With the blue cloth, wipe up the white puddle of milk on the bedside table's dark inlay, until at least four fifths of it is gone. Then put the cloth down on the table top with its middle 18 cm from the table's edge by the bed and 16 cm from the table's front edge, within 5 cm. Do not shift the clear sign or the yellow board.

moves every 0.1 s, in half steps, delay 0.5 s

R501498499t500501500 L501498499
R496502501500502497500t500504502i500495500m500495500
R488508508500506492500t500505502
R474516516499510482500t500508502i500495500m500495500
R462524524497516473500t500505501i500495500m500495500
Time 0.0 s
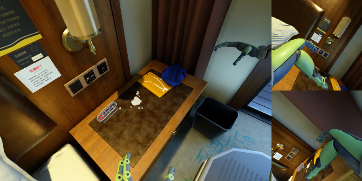C549 R606617398406518472471494595118t515472641i523610644m506610644e677521368 L497610269507525597591537483118t515527641i523390644m506390644e518520184

R449530530497520465500t500503500i500495500m500495500
R443536536497524462500t500503501m500498500
R439538537497526459500t500511502i500493501m500496500
R438538539497526459500t500501500i500498500m500499500
R438538539498526456500t500505501i500495500m500497500
R436538537498526456500t500494498i500503499m500501500
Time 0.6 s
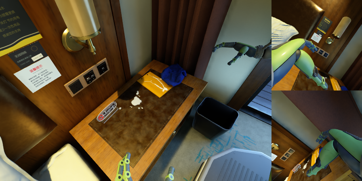C549 R603619400406526476475497597108t515481643i523604644m506604644e675519367 L497610269507525597591537483118t515527641i523390644m506390644e518519184

R445534532497524462500
R457526524498518472500i500504500
R470520517499514479500e437496485
R475516515498510483500t500499500e425494477
R475516512499510484500e397494465
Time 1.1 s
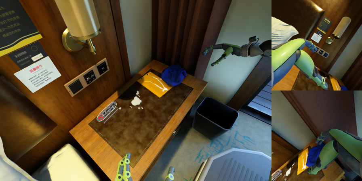C549 R591629409414551491492504600097t515486644i523597644m506600644e666515364 L497610269507525597591537483118t515527641i523390644m506390644e518519184

R475516512499510484500e372496449
R474514516499512482500e347502431
R469514520499512479500e336512420
R467516523501514477500e336524414
R459520527501516475500e341540410
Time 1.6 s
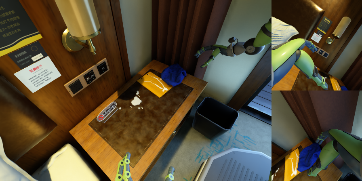C549 R582636415426567500506506600103t515482643i523600644m506600644e652514361 L497610269507525597591537483118t515527641i523390644m506390644e518519184

R451526532500518470500e338560404
R439534537499522463500e344578407
R435538541499524460500e359588418
R436538537499524460500e388588437
R448534532499522466500
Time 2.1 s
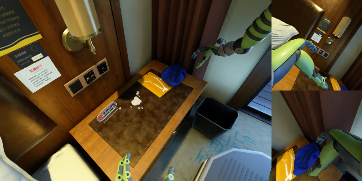C549 R577640419435576504514507599104t515481643i523600644m506601644e623514349 L497610269507525597591537483118t515527641i523390644m506390644e518519184

R459526524500516473500
R478516515
hold
R499502501501502499500
hold
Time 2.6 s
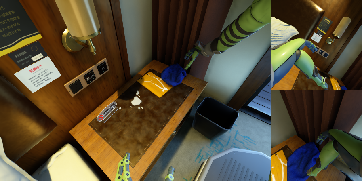C549 R567648427457590510529503596104t515482643i523600644m506601644e594528333 L497610269507525597591537483118t515527641i523390644m506390644e518519184

hold
hold
hold
hold
hold
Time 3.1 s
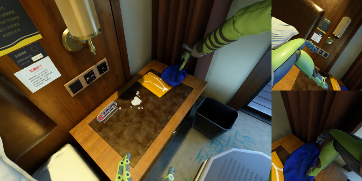C549 R562652430468594513536500593104t515482643i523600644m506601644e588535330 L497610269507525597591537483118t515527641i523390644m506390644e518519184

hold
hold
hold
hold
hold
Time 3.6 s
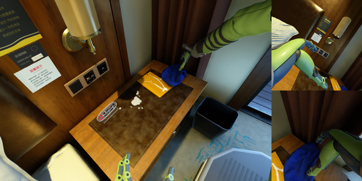C549 R562652430468594513536499593104t515482643i523600644m506601644e587536330 L497610269507525597591537483118t515527641i523390644m506390644e518519184

hold
hold
hold
hold
hold
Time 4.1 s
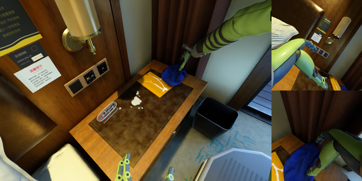C549 R562652430468594513536499593104t515482643i523600644m506601644e587536330 L497610269507525597591537483118t515527641i523390644m506390644e518519184

R494526505t500501500i500499500m500498500
R486552508t500504502i500495500m500495500
R478580512
R474584513i500495500m500495500
R475578512t500501500i500495500m500495500
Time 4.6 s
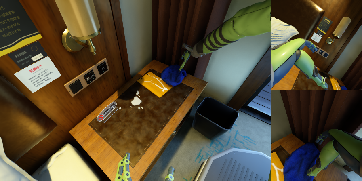C549 R562652430468594513536499593104t515482643i523600644m506601644e587536330 L497610269507525597591537483118t515527641i523390644m506390644e518519184

R480564510t500503500i500495500m500495500
R484550506t500505498i500495500m500495500
R487542507i500495500m500495500
R488538505t500505498i500495500m500495500
R488534505t500505499i500495500m500495500
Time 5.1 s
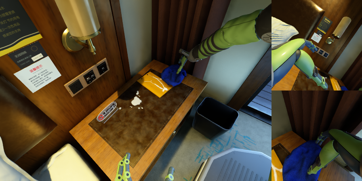C549 R559662432468594513536499593095t515485645i523595644m506595644e583545332 L497610269507525597591537483118t515527641i523390644m506390644e518519184

R493524501t500504500i500495500m500495500
Rt500504501i500495500m500495500
Rt500505501i500495500m500495501
Rt500505501i500495500
Ri500495500m500495501
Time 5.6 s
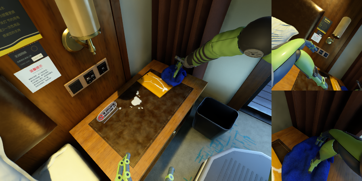C549 R555673434468594513536499593083t515489643i523587644m506587644e579556334 L497610269507525597591537483118t515527641i523390644m506390644e518519184

R500506497t500505501i500495500
Rt499505501i500495500m500495501
Rt499505501i500495500
Rt500505501i500495500m499495501
Rt500505501i500495500m499495501
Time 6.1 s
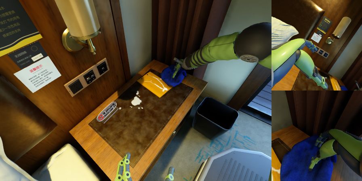C549 R554676434469594514536498593069t515496644i523580644m506582643e578559334 L497610269507525597591537483118t515527641i523390644m506390644e518519184

Ri500495500m499500500
Rt500504500i500495500
Rt500504500i500495500
Rt500505500i500495500
Rt500505500i500495500m500501501
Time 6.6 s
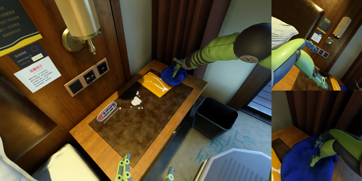C549 R554676434469594514536498593057t515502645i523572644m507578643e578559334 L497610269507525597591537483118t515527641i523390644m506390644e518519184

Rt499505500i500495500
Rt499505500i500495500
Rt499505500i500495500
Rt499505500i500495500
Rt499505500i500495500
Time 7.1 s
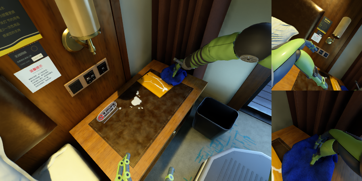C549 R554676434468594514536498593047t515508646i523564644m506578643e578559334 L497610269507525597591537483118t515527641i523390644m506390644e518519184

Rt499505500i500495500
Rt499505500i500494500
Rt500505500i500494500
Rt500505500i500494500
Rt500505500i500494500
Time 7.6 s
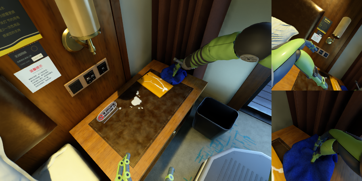C549 R554676434468594514536499593036t515516647i523556644m507578643e578559334 L497610269507525597591537483118t515527641i523390644m506390644e518519184

Rt499505500i500494500
Rt499505500i500495499
Rt499505500
hold
Rt500505500
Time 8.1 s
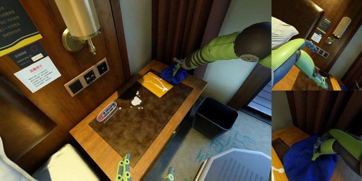C549 R554676434468594514536499593025t515522647i523547644m507578643e578559334 L497610269507525597591537483118t515527641i523390644m506390644e518519184

Ri499497499
Ri498495498m499500501
Rt500516500i496489495m499496500
R503504500t501528498i494483491m499492499
R504502499t502532497i493482490m500491499
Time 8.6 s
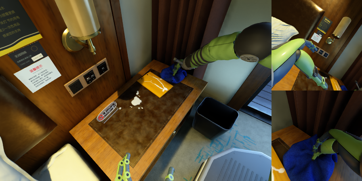C549 R554676434468594514536499593020t515525647i524543645m507578643e578559334 L497610269507525597591537483118t515527641i523390644m506390644e518519184

Rt502531496i494481489
Rt503530495m500496499
Rt504528495i492482490m500497500
Rt505528495m500497499
Ri494480489m500497500
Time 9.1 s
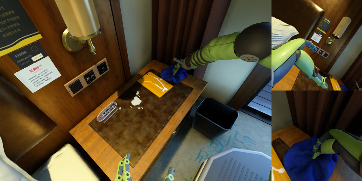C549 R554676434468594514536499593015t514528647i523543645m506574642e578559334 L497610269507525597591537483118t515527641i523390644m506390644e518519184

hold
Rt506529495m500498500
Rm500497500
Rt507528495
Rt507527495m500496500
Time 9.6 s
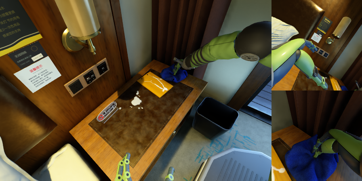C549 R554676434468594513536499593005t510535646i522544645m506566641e579559335 L497610269507525597591537483118t515527641i523390644m506390644e518519184

R503502500t508526495
Rt508526494m500496499
R501498499i493482490m500495499
R500478497501494499500t509524495
R495450494503490497500
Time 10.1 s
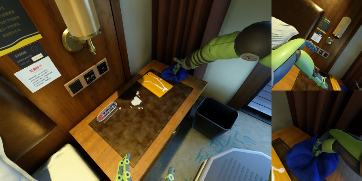C549 R554676434468594513536499593000t509541645i524543645m506563641e579559335 L497610269507525597591537483118t515527641i523390644m506390644e518519184

R489414491506482497500
R482390487506478497500
R480378481509474498500
R473378476510472496500
R462392467510468496500e519432453
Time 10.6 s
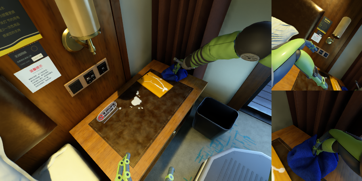C549 R554675434468594513536499593000t508546644i523540644m506563642e579558334 L497610269507525597591537483118t515527641i523390644m506390644e518519184

R449408460512464495500e511450447
R440434452513460493500
R433454448514458495500
R427476442516456494500
R420488437516454494500
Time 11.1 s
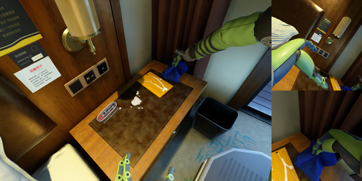C549 R550655431468594513521493598000t508547644i523540644m506564642e583543328 L497610269507525597591537483118t515527641i523390644m506390644e518519184

R416500433516454494500e462546429
R412502431516454494500e466548434
R411504430514454495500
R411504430516454494500
R412506431514454495500
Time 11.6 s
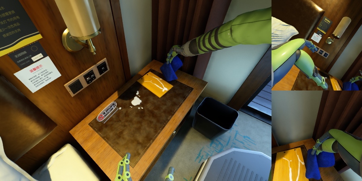C549 R538641421469594513493484598000t508548644i523540644m506564643e581538316 L497610269507525597591537483118t515527641i523390644m506390644e519519184

R412506431516454494500
R412506431514454495500
R411506430516454494500
R412506431514454495500
R411504430514454495500
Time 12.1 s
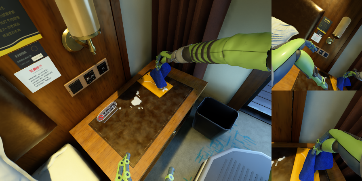C549 R519642408469594514461475589000t508548644i523540644m506564643e574547302 L497610269507525597591537483118t515527641i523390644m506390644e518519184

R414506430514454495500e493524493
R418506434514456495500e494520500
R429504443513462496500e496516504
R444502457511472498500e496516501
R466500472507482499500e496512504
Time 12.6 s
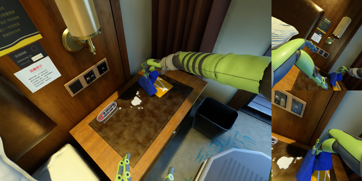C549 R501643394470594514434469568000t508548644i523540644m506564643e571557293 L497610269507525597591537483118t515527641i523390644m506390644e518519184

Re499506501
hold
hold
hold
hold
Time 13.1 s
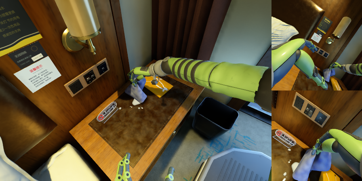C549 R484645381469594514416466543000t508548644i523540644m506564643e569561292 L497610269507525597591537483118t515527641i523390644m506390644e518519184

hold
R504496502
hold
hold
R503496500
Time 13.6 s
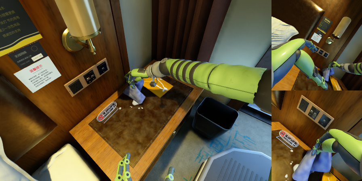C549 R482645379469594515414466539000t508548644i523540644m506564643e569562292 L497610269507525597591537483118t515527641i523390644m506390644e519519184

hold
hold
hold
hold
hold
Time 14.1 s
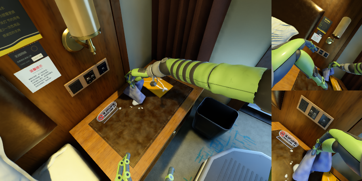C549 R482645380469594515415466539000t508548644i523540644m506564643e569562292 L497610269507525597591537483118t515527641i523390644m506390644e519519184

hold
R503534500
R501570499
R503608500
R500616500
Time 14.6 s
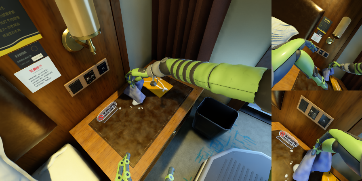C549 R482644379469594515415466539000t508548644i523540644m506564643e569561292 L497610269507525597591537483118t515527641i523390644m506390644e519519184

R503610503
R503594500
R503576500
R501560501
R494538508
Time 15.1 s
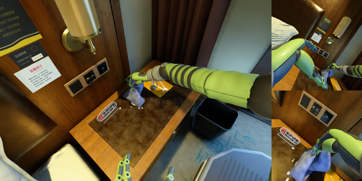C549 R482653379469594514414466539000t508548644i523540644m506564643e568568292 L497610269507525597591537483118t515527641i523390644m506390644e519519184

R489520515
R480508508
R476506492
R478504474
R487504460i495486492
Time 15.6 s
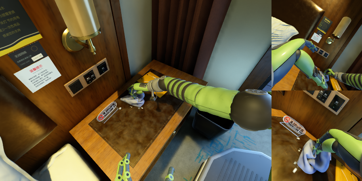C549 R482673379469594514414466539000t508548644i523540644m506564643e566583294 L497610269507525597591537483118t515527641i523390644m506390644e519519184

R505504452
R522504456
R541504473
R550504495
R553504519
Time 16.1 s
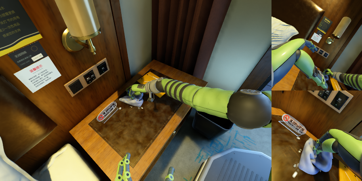C549 R479675380469594515415466539000t508548644i523538643m506564643e566585296 L497610269507525597591537483118t515527641i523390644m506390644e518519184

R549504539
R542504554
R530504565
R511504568
R492504568
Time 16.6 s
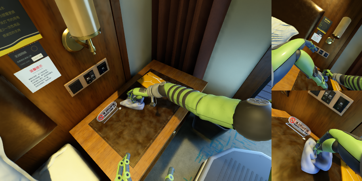C549 R482675373468594515415465539000t507549644i522539643m506565643e566585288 L497610269507525597591537483118t515527641i523390644m506390644e519519184

R467504552
R449504533
R438504503
R436504475
R443504450
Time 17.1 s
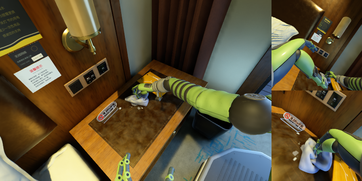C549 R489675382469594514415465539000t507549644i522539643m506565643e566585294 L497610269507525597591537483118t515527641i523390644m506390644e518519184

R453504434
R468504424
R483504420
R505504420
R524504426
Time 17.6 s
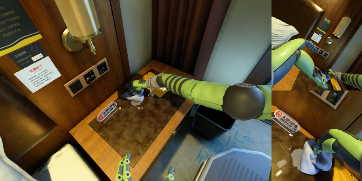C549 R480675388469594515415466539000t507548644i522539643m506565643e566587304 L497610269507525597591537483118t515527641i523390644m506390644e518519184

R548504445
R565504470
R574504500
R574504524
R567504547
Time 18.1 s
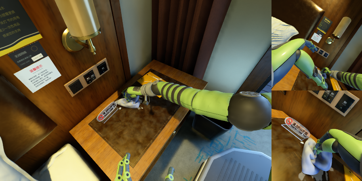C549 R473675374469594515415466539000t507549644i522539643m506565643e566586294 L497610269507525597591537483118t515527641i523390644m506390644e519519184

R557504562
R544504571
R531504578
R512504581
R495504580
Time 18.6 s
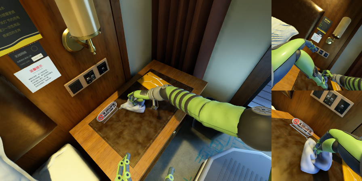C549 R484675369468594515415465539000t507549644i522539643m506565643e567586283 L497610269507525597591537483118t515527641i523390644m506390644e519519184

R475504570
R454504553
R440504526
R431504499
R433504469
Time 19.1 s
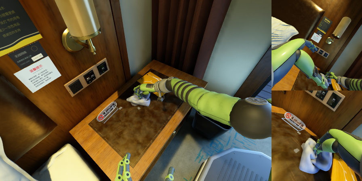C549 R491675382469594514415466539000t507549644i522539643m506565643e566586291 L497610269507525597591537483118t515527641i523390644m506390644e519519184

R438504451
R450504434
R462504426
R478504420
R494504416
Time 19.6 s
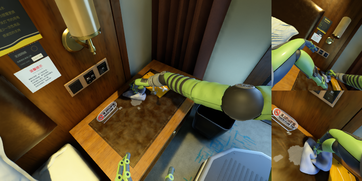C549 R483675391469594514415466539000t507549644i522539642m506565643e566588304 L497610269507525597591537483118t515527641i523390644m506390644e518519184

R516504423
R531504430
R530504453
R521504473
hold
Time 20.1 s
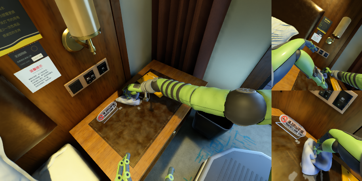C549 R473675380469594515415466539000t507549644i522539643m506565643e566588299 L497610269507525597591537483118t515527641i523390644m506390644e519519184

hold
hold
R504504499
hold
R504486496
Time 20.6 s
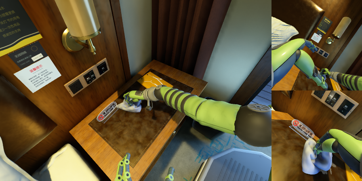C549 R476675368469594515415465539000t507549644i522539643m506565643e566587285 L497610269507525597591537483118t515527641i523390644m506390644e519519184

R503454489499496499500
R501416483500494500500
R498382477500490500500
R496368466500490500500e515400475
R496368452499488499500e521398470
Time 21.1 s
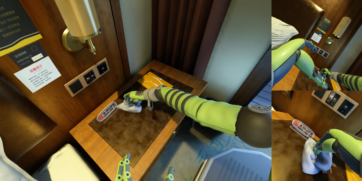C549 R476675367469594515415465539000t507549644i522539643m506565643e566587285 L497610269507525597591537483118t515527641i523390644m506390644e519519184

R492386426499486499500
R488414402499484499500
R487444379499482499500
R483470366500480500500
R483486361500480500500
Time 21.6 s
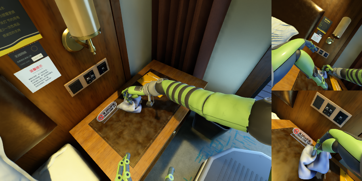C549 R476659364468594513413466535000t507549644i522539643m506565643e568574282 L497610269507525597591537483118t515527641i523390644m506390644e519519184

R480496358500480500500
R483510363499482499500
R484530376499482499500
R490556406499484499500
R494580440500488500500
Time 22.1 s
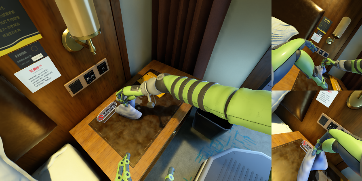C549 R473642344467594509409466526000t507549644i522539643m506565643e573560270 L497610269507525597591537483118t515527641i523390644m506390644e518519184

R498598474500492500500
R502606493
R503602503500496500500
R504586504
R501562504
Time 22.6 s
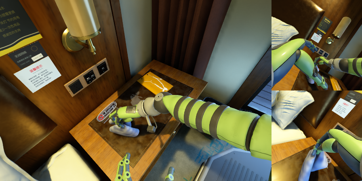C549 R469646317467594505407467513000t507549644i522539643m506565643e576562258 L497610269507525597591537483118t515527641i523390644m506390644e518519184

hold
hold
R503502500
hold
hold
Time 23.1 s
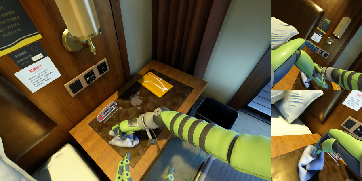C549 R469666314468595504406467510000t507549644i522539643m506565643e574578257 L497610269507525597591537483118t515527641i523390644m506390644e518519184

hold
R500496500t508520495
R499494501t508503501i500499497m500499499
R494488503t504475503i503520502m500510500
R491484502t506457502i504540503m500517501
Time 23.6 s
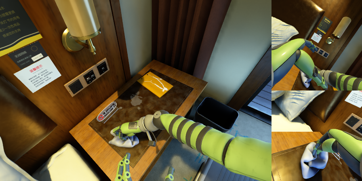C549 R469671314467594504406467509000t507549644i522539643m506565643e573581258 L497610269507525597591537483118t515527641i523390644m506390644e518519184

R490478501t505448500i501538502m500517501
R490472501t508457496i499532499m500510501
R492456500t503484497i498512498m500503500
R493436501t502497500i499504500
R497414500
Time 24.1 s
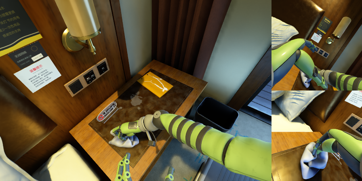C549 R468670314467594504406467509000t508549644i523541642m506568643e573581258 L497610269507525597591537483118t515527641i523390644m506390644e518519184

R503400500t499502500
R528398498e524428478
R555402495e534424463
R585412492
R598422491t500499500
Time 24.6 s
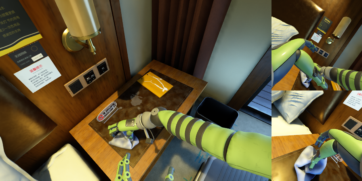C549 R466664314467594504406467509073t516496644i523585643m506584644e573576259 L497610269507525597591537483118t515527641i523390644m506390644e518519184

R591442492
R572456493
R545474496
hold
hold
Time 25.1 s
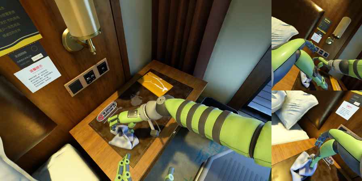C549 R472644314467594504406467509069t515499645i523584644m506584644e578561254 L497610269508525597591537483118t515527641i523390644m506390644e518519184

hold
R503498500
hold
hold
hold
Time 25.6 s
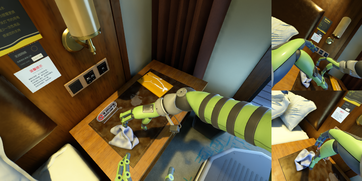C549 R486636312467594504406467509071t515498645i523583644m506584644e585552247 L497610269507525597591537483118t515527641i523390644m506390644e518519184

hold
hold
hold
hold
hold
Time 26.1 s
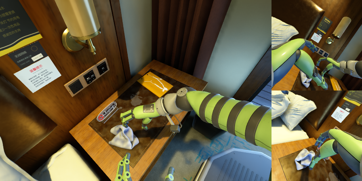C549 R486636312467594504406467509071t515498645i523583644m506584644e585552247 L497610269507525597591537483118t515527641i523390644m506390644e518519184

hold
hold
hold
hold
hold
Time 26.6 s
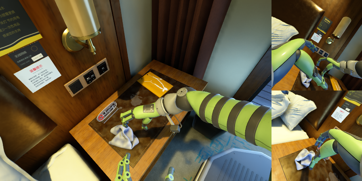C549 R486636312467594504406467509071t515498645i523583644m506584644e585552247 L497610269507525597591537483118t515527641i523390644m506390644e518519184

hold
hold
hold
hold
hold
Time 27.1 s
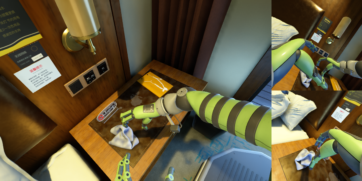C549 R486636312467594504406467509071t515498645i523583644m506584644e585552247 L497610269507525597591537483118t515527641i523390644m506390644e518519184

done
